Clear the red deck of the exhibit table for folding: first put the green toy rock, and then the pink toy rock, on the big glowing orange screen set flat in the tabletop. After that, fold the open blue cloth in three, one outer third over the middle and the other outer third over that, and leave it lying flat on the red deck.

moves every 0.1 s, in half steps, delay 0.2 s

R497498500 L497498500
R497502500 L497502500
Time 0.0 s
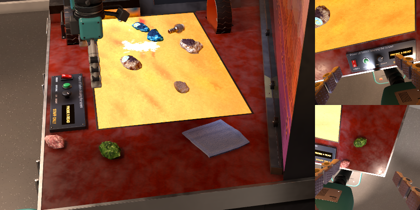C533 R456654522500600500517500401116e355561511 L433675620500600500517500401116e344562601

R497516500e504518501 L499516499e504520501
R499530499e503536500 L499532499e503536500
R500540500e503548500 L499540499e500548500
R500532500e503540500 L497532500e500540500
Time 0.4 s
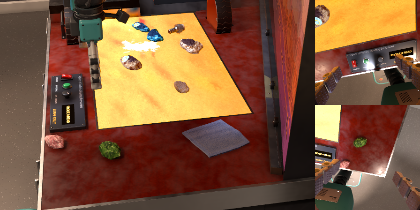C533 R456656522500600500517500401116e355561511 L433677620500600500517500401116e344562601

R497516500 L497516500
hold
hold
hold
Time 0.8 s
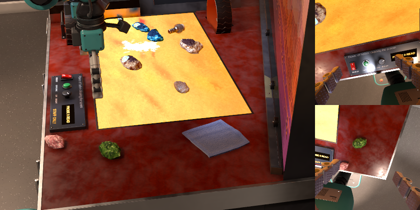C533 R456662522500600500517500401116e355568511 L433682620500600500517500401116e343569601

hold
hold
R499504501500504500500
R499510504500510500495
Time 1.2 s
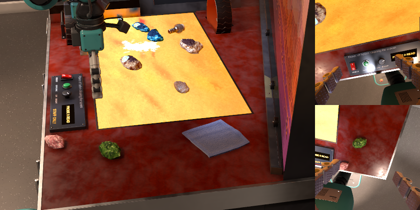C533 R456662521500600500517500401116e355568511 L433682620500600500517500401116e344569601

R500522508500520500500
R502534513500528500490
R502546516500536500500
R503550517500542500495
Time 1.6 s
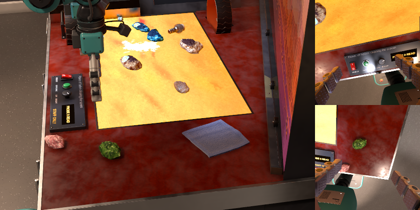C533 R456665522500600500509500400108e356568511 L433682620500600500517500401116e344569601

R503552517500544500500
R502552518501544499495
R502554518501544499500
R502554518500544500496
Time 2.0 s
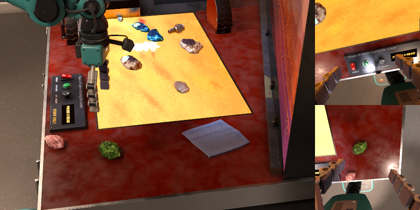C533 R457673525500600500487500401101e361570512 L433682620500600500517500401116e344569601

R503554520500544500500
R505552518500544500496
R505552518500544500500
R502552518500544500500
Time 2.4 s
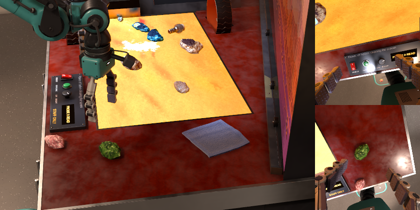C533 R458684529500600500458500409088e367571514 L433682620500600500517500401116e344569601

R502554518500544500500
R502554516501544499500
R502560513501536499500
R500562511500526500500
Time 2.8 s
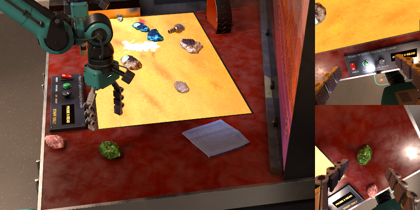C533 R459694532500600500435500424086e374574516 L433682620500600500517500401116e344569601

R500556508500514500500
R499542504
R499524501500502500500
R499508499
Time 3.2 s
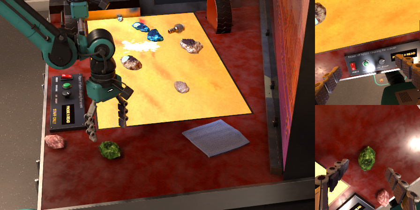C533 R459705534500600500424500435086e382578518 L433682620500600500517500401116e344569601

hold
hold
hold
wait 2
R497494500
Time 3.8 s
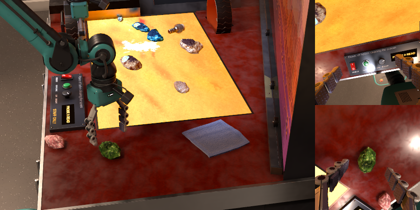C533 R459708534500600500424500435086e384579519 L433682620500600500517500401116e344569601

hold
R497494500
hold
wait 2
R497508500
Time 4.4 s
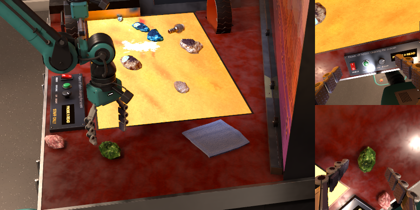C533 R459707534500600500424500435086e384579519 L433682620500600500517500401116e344569601

R497520500500498500500
R497540503500496500500
R497552503
R497550503500496500500
R499538501
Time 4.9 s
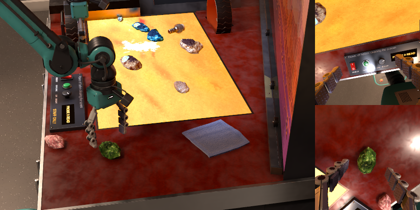C533 R459711534500600500425500434086e386581519 L433682620500600500517500401116e344569601

R497520500
hold
hold
R500496500500500500460
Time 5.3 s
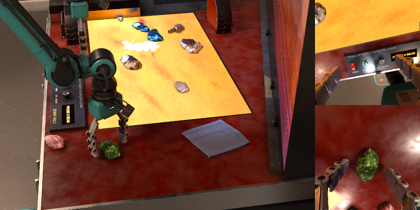C533 R459719535500600500426500433086e392584521 L433682620500600500517500401116e343569601

R500496500500500500460
R500498500500500500460
R497498500
hold
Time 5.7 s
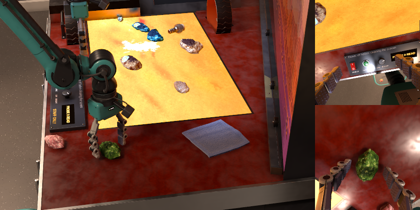C533 R459719535500600500426500433067e392585521 L433682620500600500517500401116e344569601

hold
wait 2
R499484499501500499506
R499468501
R499442507
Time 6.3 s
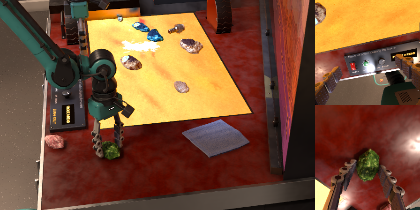C533 R459719535500600500426500433053e392585521 L433682620500600500517500401116e344569601

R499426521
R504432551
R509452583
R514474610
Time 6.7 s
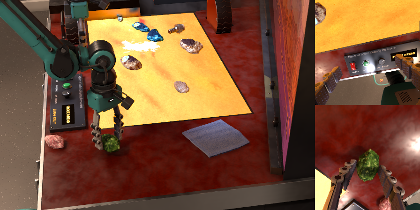C533 R459711536500600500426500433054e386581520 L433682620500600500517500401116e344569601

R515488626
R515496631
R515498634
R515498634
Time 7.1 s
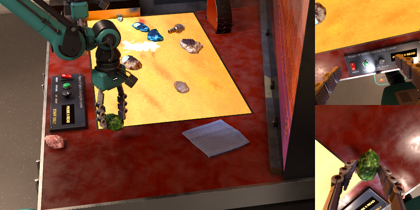C533 R461705553500600499426500433054e385581526 L433682620500600500517500401116e344569601

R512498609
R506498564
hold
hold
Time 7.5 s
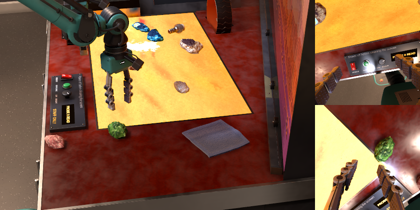C533 R464705576500600499426500433049e388586535 L433682621500600500517500401116e343569601

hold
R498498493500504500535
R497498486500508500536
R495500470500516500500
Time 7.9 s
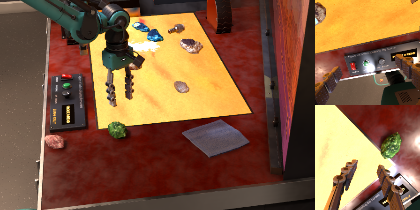C533 R465705579500600500426500433049e389586537 L433682620500600500517500401116e343569601

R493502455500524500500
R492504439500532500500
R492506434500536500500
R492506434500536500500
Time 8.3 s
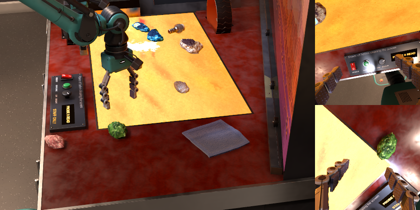C533 R464706575500600500421500439085e388586535 L433682621500600500517500401116e343569601

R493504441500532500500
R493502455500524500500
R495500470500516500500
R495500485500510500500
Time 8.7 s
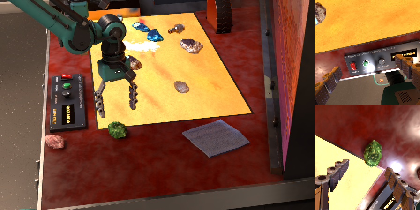C533 R463707564500600500409500458085e388584531 L433682620500600500517500401116e343569601

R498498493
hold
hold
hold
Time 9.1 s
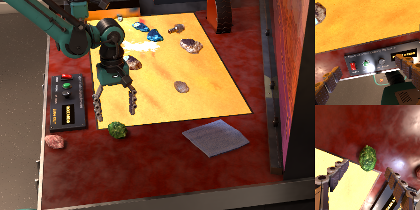C533 R462708560500600500406500465085e387583529 L433682620500600500517500401116e344569601

R499508499500494500500
R499520499500488500500
R499540499500480500500
R499552499500474500500
R497550497500476500500
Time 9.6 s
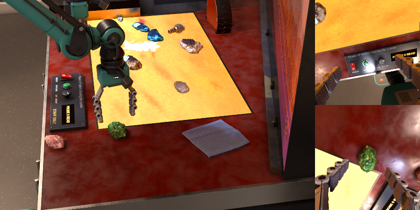C533 R462709560500600500407500462085e388584529 L433682620500600500517500401116e344569601

R497538497500480500500
R497520497
R499506499
hold
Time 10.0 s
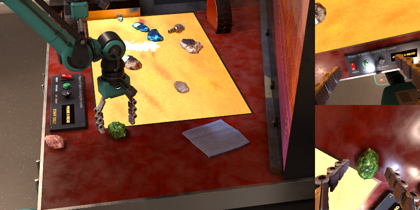C533 R462718560500600500414500450085e393588531 L433682620500600500517500401116e343569601

R499496499500500500460
R499496499500500500460
R499498499500500500460
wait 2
R499496499500500500462
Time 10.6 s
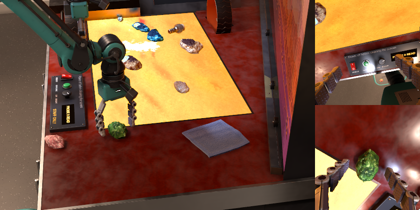C533 R462719559500600500415500448085e394589532 L433682620500600500517500401116e343569601

hold
hold
hold
hold
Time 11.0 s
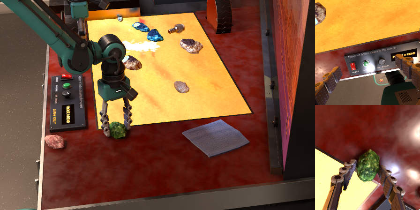C533 R462719559500600500415500448054e394589532 L433682620500600500517500401116e343569601

R499484501500500500506
R499468501
R499444507
R500428517
R504432545
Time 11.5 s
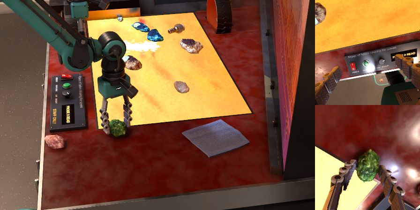C533 R463716560500600500415500448054e393588531 L433682620500600500517500401116e343569601

R507450573
R512472600
R514488616
R512504611
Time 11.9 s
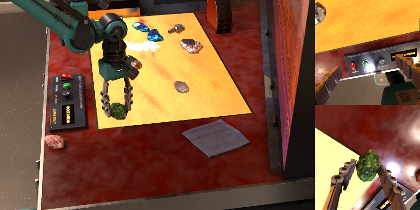C533 R464706568500600500415499448054e388584532 L433682620500600500517500401116e344569601

R510520596
R506540566
R504556540
R500558517
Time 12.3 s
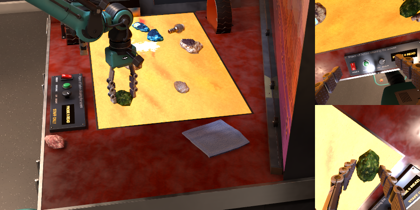C533 R466708587500600499415499448054e391590540 L433682621500600500517500401116e344569601

R500546506
R499528499
R499514499500500500530
R499504499
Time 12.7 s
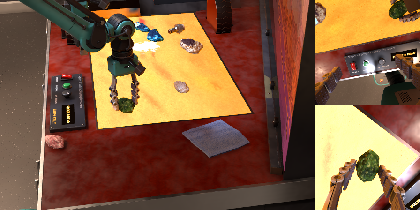C533 R467718591500600500415500448054e395596545 L433682621500600500517500401116e343569601

R499500499
hold
hold
hold
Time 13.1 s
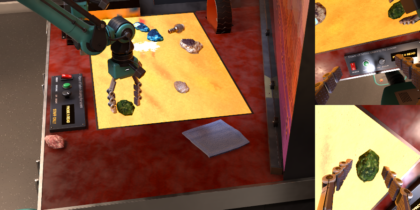C533 R467719591500600500415500448083e396597546 L433682621500600500517500401116e343569601

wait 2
R499484499
R499468499
R497440497
R493420493
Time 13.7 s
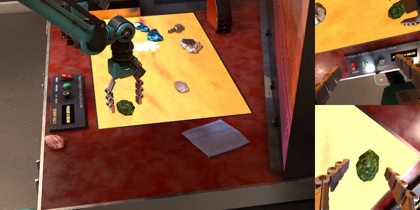C533 R467718591500600500415500448084e396597546 L433682621500600500517500401116e343569601

R478420479501496499500
R461434463501490499500
R437460442500484500500
R419482425500478500500
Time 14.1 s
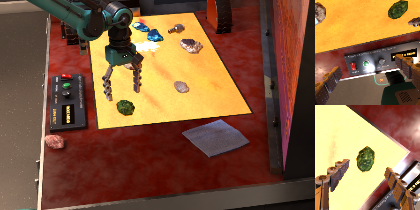C533 R465706589500600500415500447084e391591542 L433682621500600500517500401116e343569601

R408496414500476500500
R403500410500476500500
R403500410499476501500
R403500410499474501500
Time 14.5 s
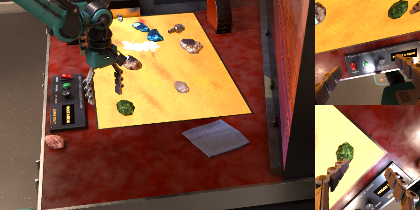C533 R451703576501600501423501436084e381581535 L433682621500600500517500401116e344569601

R403500410499474501500
R403500410499476501500
R408500414499476501500
R415500421499478501500
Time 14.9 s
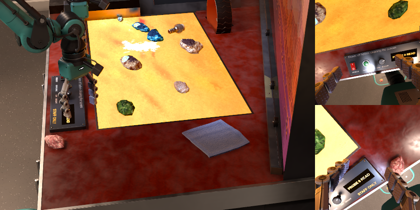C533 R434704561501600501434501425084e370574526 L433682620500600500517500401116e344569601

R434504439499482501500
R452508457499488501500
R474516475
R487520488
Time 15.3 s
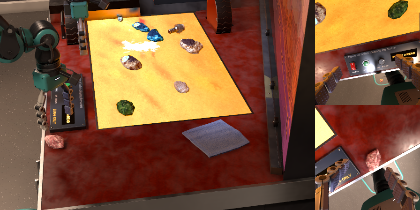C533 R420704548500600501444501417084e360570519 L432682620500600500517500401116e344569601

R494514494
hold
hold
hold
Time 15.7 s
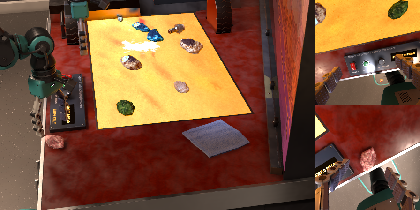C533 R418708546500600500445500416084e361570519 L433682620500600500517500401116e344569601

R500498500
R500500500
R499508499
R499518499
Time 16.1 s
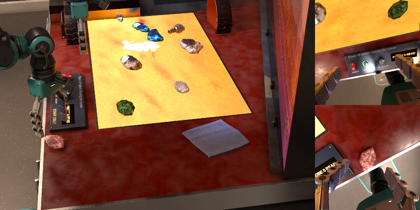C533 R418708546500600500445500417084e362570520 L433682620500600500517500401116e344569601

R499536499500502500500
R499548499
R499546499500502500500
R496534499500502500500
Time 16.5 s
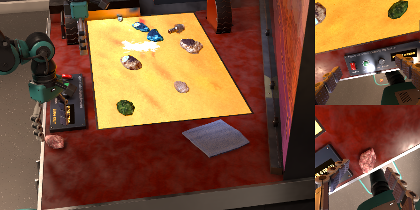C533 R418712546500600500445500417084e366572522 L433682620500600500517500401116e344569601

R496518499
hold
hold
R500496500500500500460
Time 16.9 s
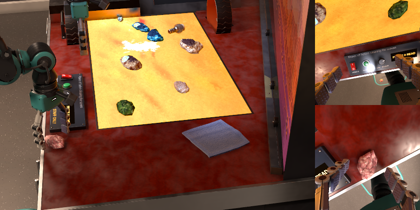C533 R417718546500600500444500417084e374575526 L433682620500600500517500401116e344569601

R500496500500500500460
R499496499500500500460
R499498499
R499498499500500500470
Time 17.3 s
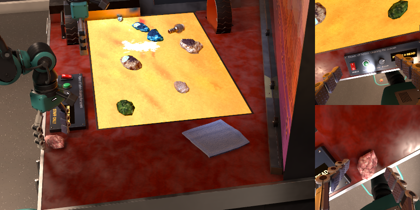C533 R418718546500600500444500417077e375576526 L433682620500600500517500401116e344569601

hold
hold
hold
R499498499501500499490
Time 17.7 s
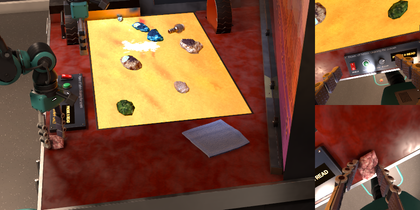C533 R417718546500600500444500417044e375576526 L433682620500600500517500401116e344569601

hold
hold
hold
R499486499500500500506
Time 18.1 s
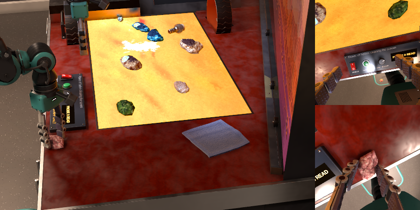C533 R417718546500600500444500417044e375575525 L433682620500600500517500401116e344569601

R500472500
R503446503
R511430508
R533432523
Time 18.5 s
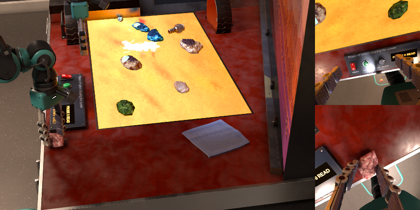C533 R418716546500600500444500417044e372574524 L433682620500600500517500401116e344569601

R557448538
R583470555
R597486563
R605496567
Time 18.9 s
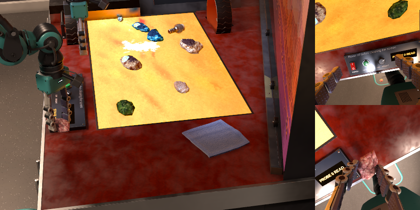C533 R424705550500600500444500417044e363571521 L432682620500600500517500401116e344569601

R605498567
R605498567
R605496567
R605496567
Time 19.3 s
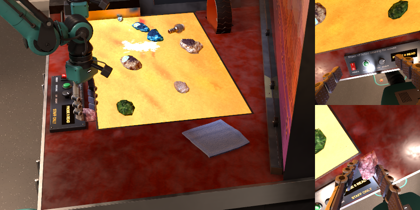C533 R443705562499600500444500417044e374575527 L433682620500600500517500401116e344569601

R605498567
R606498569
R605498570
R605496570
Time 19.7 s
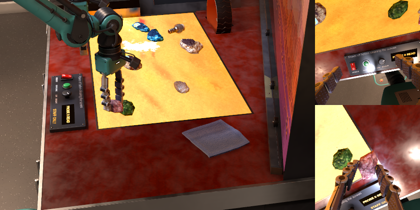C533 R462705574499600500444499417044e385583533 L433682620500600500517500401116e343569601

R605498567
R602498564
R596502559
R577510549
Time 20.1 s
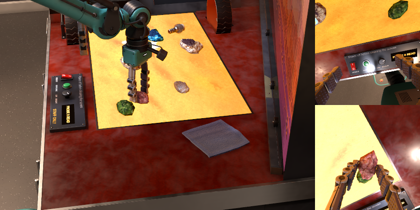C533 R481705586499600500444499417044e397595540 L433682621500600500517500401116e343569601

R557522536
R536540523
R521552512
R509554505
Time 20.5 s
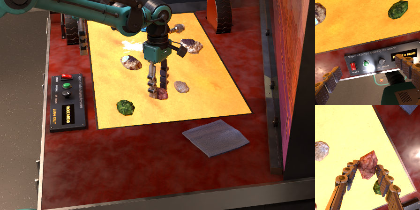C533 R494708595499600500444500417044e406608546 L433682621500600500517500401116e343569601

R503544503
R499528499
R499514499500500500540
hold
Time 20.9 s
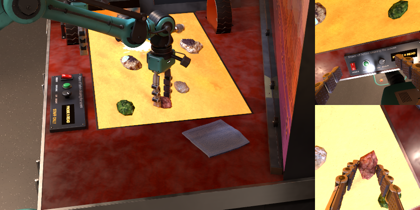C533 R496717596500600500444500417044e409615548 L433682621500600500517500401116e343569601

hold
hold
hold
hold
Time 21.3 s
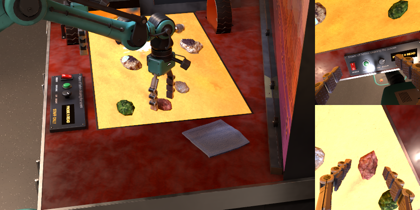C533 R496719596500600500444500417085e410617548 L433682621500600500517500401116e343569601

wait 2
R499486499
R499472499
R498446496
R501428490
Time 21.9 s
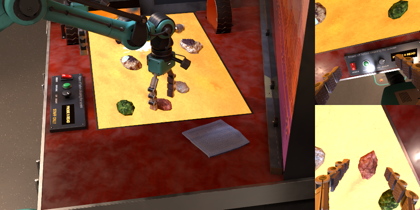C533 R496718596500600500444500417084e410617548 L433682621500600500517500401116e343569601

R509428473500506500500
R520442453500512500491
R534466424500518500500
R543484406500522500473
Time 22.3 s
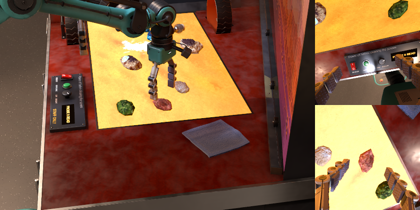C533 R497707594500600500442500418084e408612546 L432682621500600500517500401116e343569601

R549496392500526500500
R551500389500526500482
R550500387500526500500
R550500387499526499480
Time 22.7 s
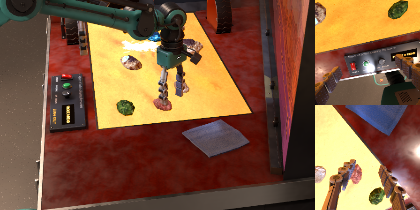C533 R505704577500600500432500427054e410610539 L433682620500600500517500401116e343569601

R550500387499526499500
R550502390499526499500
R545508404500526500500
R535518420500522500500
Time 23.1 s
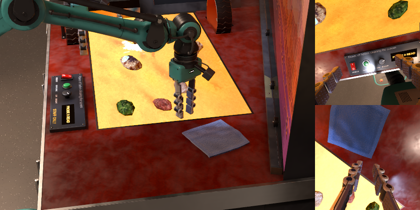C533 R514705558500600500421500439026e415612531 L433682620500600500517500401116e343569601

R524536443499514499500
R516548460499508499500
R508548480
R503536491
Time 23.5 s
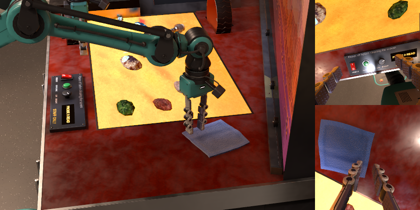C533 R520710544500600500414500449026e419618525 L433682620500600500517500401116e343569601

R499520499
hold
hold
hold
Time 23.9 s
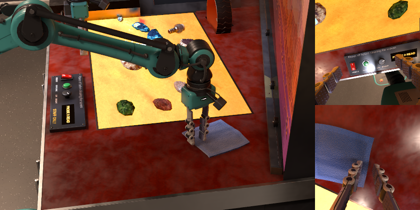C533 R521716542500600500414500450026e421622524 L433682620500600500517500401116e343569601

hold
R499500501
R499504504
R499506504
R499508504
R499508501
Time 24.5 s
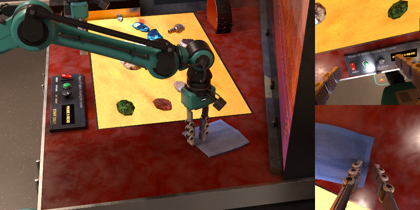C533 R521717543500600500414500450026e421622524 L433682620500600500517500401116e343569601

R499508501
R499508499
R499508499
R499510499
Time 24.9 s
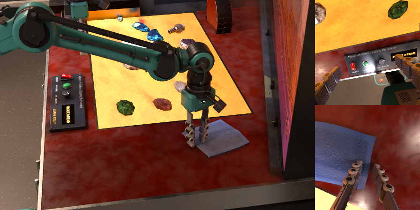C533 R521719543500600500414500450026e421624525 L433682620500600500517500401116e343569601

R499496499
hold
hold
hold
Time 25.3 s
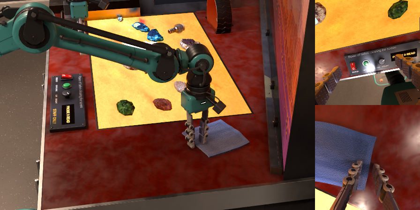C533 R521720543500600500414500450026e422624525 L432682620500600500517500401116e343569601

hold
hold
R501500501500500500492
R504502504500500500484
R506504506
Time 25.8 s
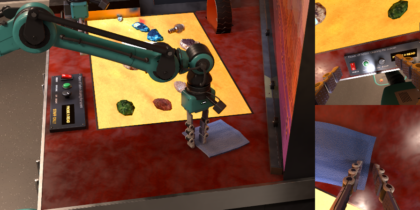C533 R521719543500600500414500450026e422624525 L433682620500600500517500401116e343569601

R506502506500500500495
R509502505500500500495
R509502505
hold
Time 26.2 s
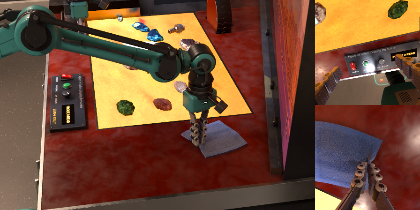C533 R522720544500600500414500450003e422626525 L433682620500600500517500401116e343569601

hold
R500502500501500499490
hold
hold
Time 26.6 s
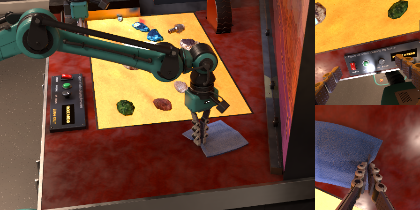C533 R523720545500600500414500450003e423628525 L433682620500600500517500401116e343569601

R491500497500500500500
R481496493500502500500
R464492485500504500500
R446490476500506500500
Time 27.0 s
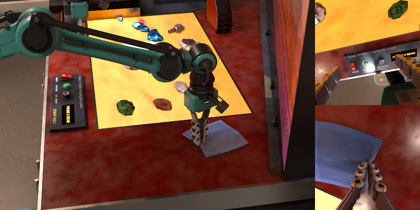C533 R523720544500600500413500450003e423627525 L433682620500600500517500401116e343569601

R427490466500506500500
R413492461499506501500
R406494459500506503500
R404496458500506503500
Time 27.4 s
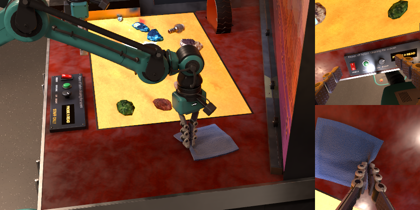C533 R513719540501600500412501453003e418616524 L433682620500600500517500401116e343569601

R404496458500506503500
R403496457499506501500
R403496457499506501500
R403496457499506501500
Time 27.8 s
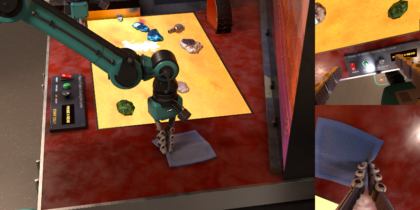C533 R499719534501600500411501455003e411603520 L433682620500600500517500401116e343569601

R403496457
R404496458
R404496458
R404496458500502503500
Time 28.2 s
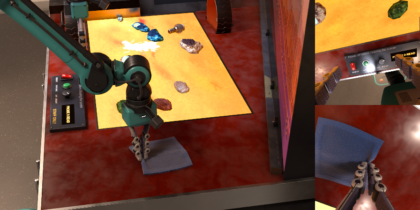C533 R480719525501600500409501458003e403593517 L433682620500600500517500401116e343569601

R403496457
R404498458
R414498462
R427498469
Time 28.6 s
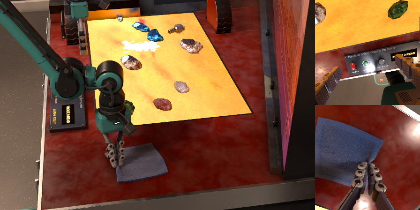C533 R463719518500600500409500459003e395586514 L433682620500600500517500401116e344569601

R447496477
R464496485500502500500
R480496492
hold
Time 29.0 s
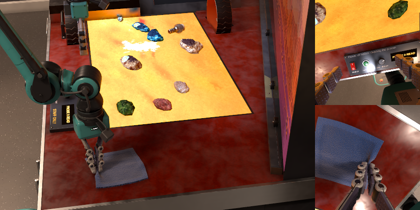C533 R451719513500600500409500459003e389582511 L433682620500600500517500401116e344569601

hold
hold
R501488501500504500500
R504478501500508500500
R511460505500512500500
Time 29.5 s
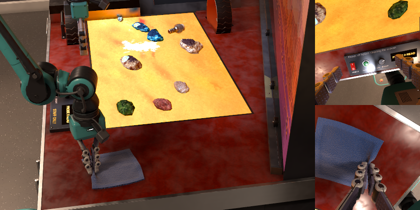C533 R450719512500600500409500459003e388581511 L433682620500600500517500401116e344569601

R521450509500512500500
R531452514
R537466513
R536496512
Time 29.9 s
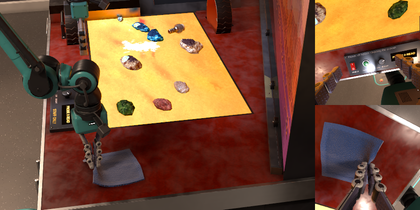C533 R452713513500600500406500465003e385579511 L433682620500600500517500401116e344569601

R531522511
R524536509
R516538507500502500510
R509526505
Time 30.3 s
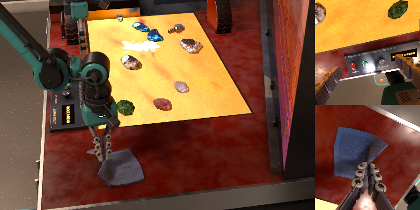C533 R458712515500600500406500466003e386580512 L433682620500600500517500401116e344569601

R506512503500502500524
R507502504
R509498503500500500519
R513496504
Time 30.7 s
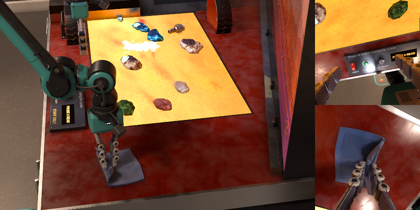C533 R461717516500600500406500467022e392584512 L433682620500600500517500401116e343569601

R514496505
R516496507
R516496507
hold
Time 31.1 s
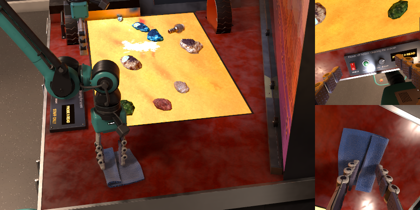C533 R463717517499600500406499467040e393584513 L433682620500600500517500401116e344569601

R506494503
R504484501
R510472504500500497493
R526470511
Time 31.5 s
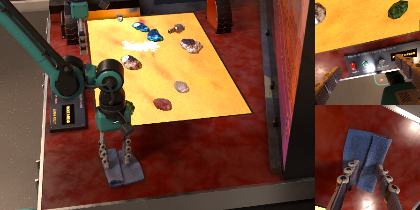C533 R465717518499600500406499467040e394585513 L433682620500600500517500401116e344569601

R543476516500500500486
R556490520
R557502521500500500500
R543516516
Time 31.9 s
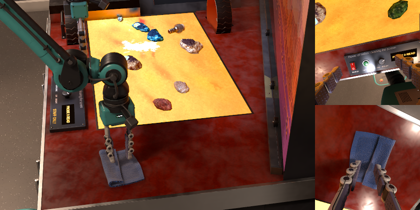C533 R468713519500600500406500467033e393585514 L432682620500600500517500401116e344569601

R527522509
R511516503
hold
R499500501
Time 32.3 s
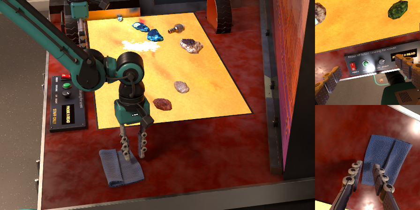C533 R478715522500600500406500467026e399589515 L433682620500600500517500401116e343569601

hold
hold
hold
R498504496
R501510493
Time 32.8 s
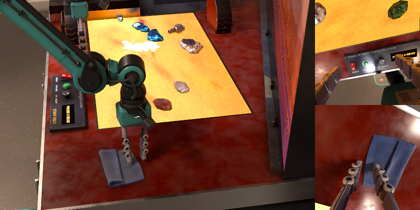C533 R478717522500600500406500467026e400590515 L433682620500600500517500401116e343569601

R501516493
R498514496500500500491
R494508497
R491502497500500500484
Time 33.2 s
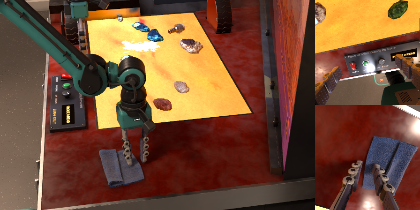C533 R479718522500600500406500467026e401591515 L433682620500600500517500401116e343569601

R490500496
R489500497500500500495
R489500497500500500495
R489500497
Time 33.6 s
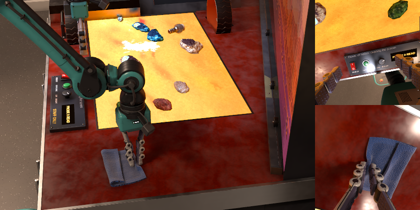C533 R478720521500600500406500466009e401592515 L433682620500600500517500401116e343569601

R491500497
hold
R497500500500500500490
hold
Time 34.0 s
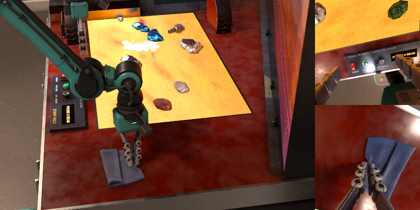C533 R476720521500600500406500466003e401591514 L433682620500600500517500401116e344569601

hold
hold
hold
R496486499500502500500
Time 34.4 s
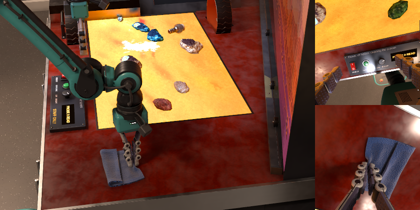C533 R476720521500600500406500467003e401591514 L433682620500600500517500401116e344569601

R491472497500504500500
R483452495500506500500
R473440491
R457444487
R447460483
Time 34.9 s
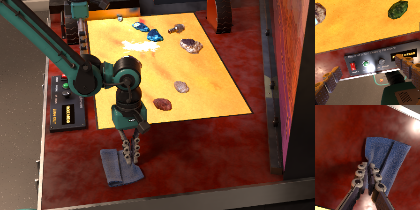C533 R475716520500600500405500468003e398589514 L433682620500600500517500401116e343569601

R440488481
R443514481
R453532485
R469536489500502500510
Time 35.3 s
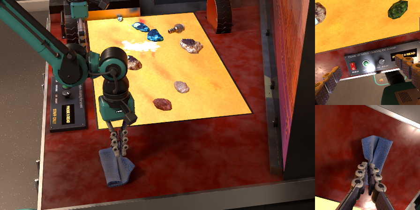C533 R467709518500600500405500469003e389582513 L433682620500600500517500401116e344569601

R480526495
R489512497500500500522
R489500497
R487496496500500500515
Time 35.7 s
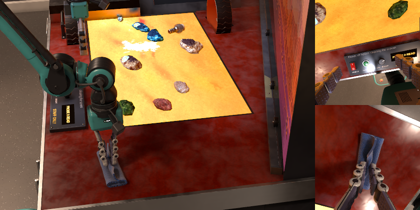C533 R461715516500600500405500470013e390582512 L433682620500600500517500401116e344569601

R483496495
R480498495
R480498495
R483498495
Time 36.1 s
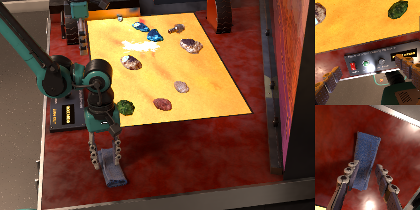C533 R459716515500600500405500470040e389582512 L433682620500600500517500401116e344569601

R487496496
hold
R496494499
hold
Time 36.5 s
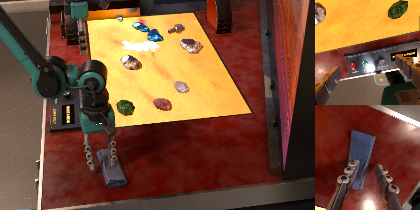C533 R456716514500600500405500470040e388581511 L433682620500600500517500401116e344569601

hold
hold
R500488500
R501478499500500500493
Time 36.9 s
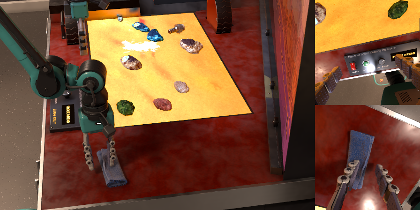C533 R455715514500600500405500470040e388581511 L433682620500600500517500401116e344569601

R510470487
R522470474500502500481
R537482458500504500500
R546496452500504500493
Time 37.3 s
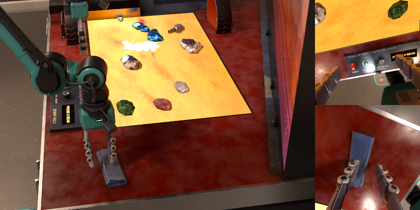C533 R456712513500600500405500470035e386580511 L433682620500600500517500401116e344569601

R539518460
R525534474
R511538488
R501532496
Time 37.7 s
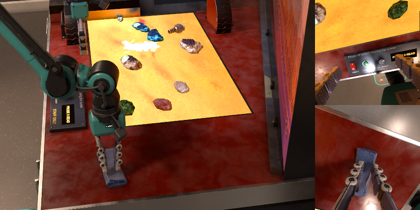C533 R464713505500600501404500472019e389582508 L433682620500600500517500401116e344569601

R499518499
R497504500
R497488500
R499474501
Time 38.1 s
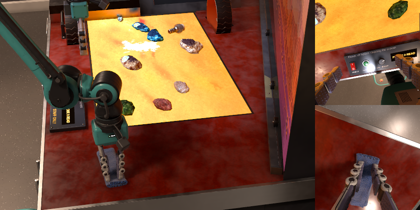C533 R465718505500600500404500472019e394585507 L433682620500600500517500401116e343569601

R496460510
R491454524
R481462554
R475478581
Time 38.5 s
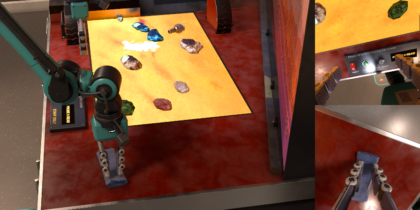C533 R464714505500600500404500472019e392584508 L433682620500600500517500401116e344569601

R472492595
R472502593
R477516570
R485532544
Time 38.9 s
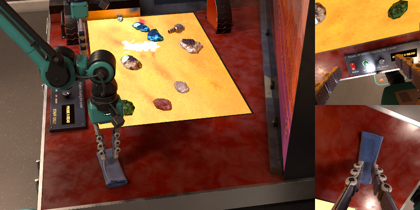C533 R461711519500600500404500472019e387580512 L433682620500600500517500401116e344569601

R492538520
R496536507
hold
R497508500
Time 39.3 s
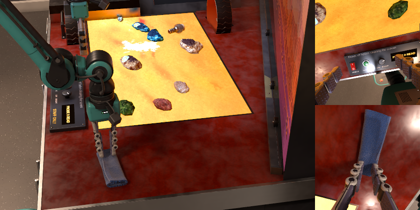C533 R458715526500600500404500472019e389582517 L433682620500600500517500401116e344569601

R497500500500502500500
hold
hold
R500488500
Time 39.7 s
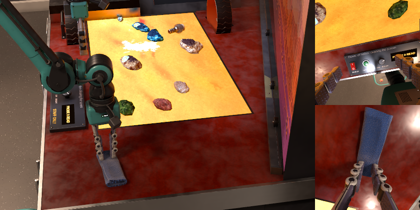C533 R458718527500600500404500472019e391584517 L433682620500600500517500401116e344569601

R499470499500500500519
R499440499
R497410500500500500540
R497386500500500500540
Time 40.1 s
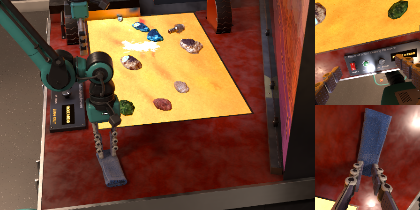C533 R458715527500600500404500472027e390583517 L433682620500600500517500401116e344569601

R497374500500500500540
R499376499500500500537
R499384499501500499528
R499410499
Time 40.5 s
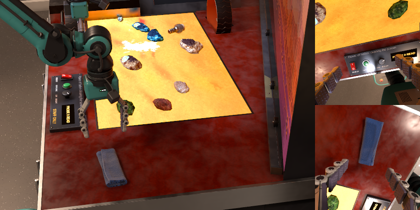C533 R458699527500600500404500472089e377575515 L433682620500600500517500401116e344569601

R499438499
R499466499
hold
hold
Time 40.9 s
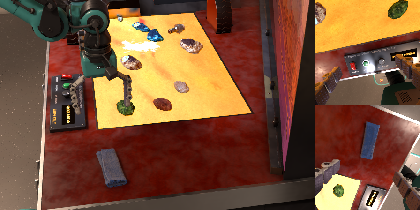C533 R458682527500600500404500472116e367571513 L433682620500600500517500401116e344569601

hold
hold
hold
hold
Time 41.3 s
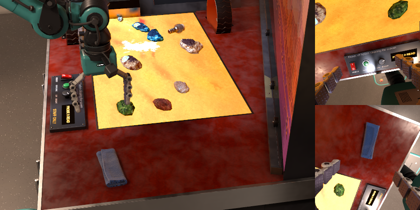C533 R458681527500600500404500472116e366571513 L433682620500600500517500401116e344569601

hold
hold
hold
hold
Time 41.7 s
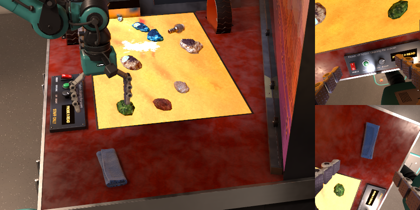C533 R458681527500600500404500472116e366571513 L433682620500600500517500401116e344569601

hold
hold
hold
hold
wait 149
done
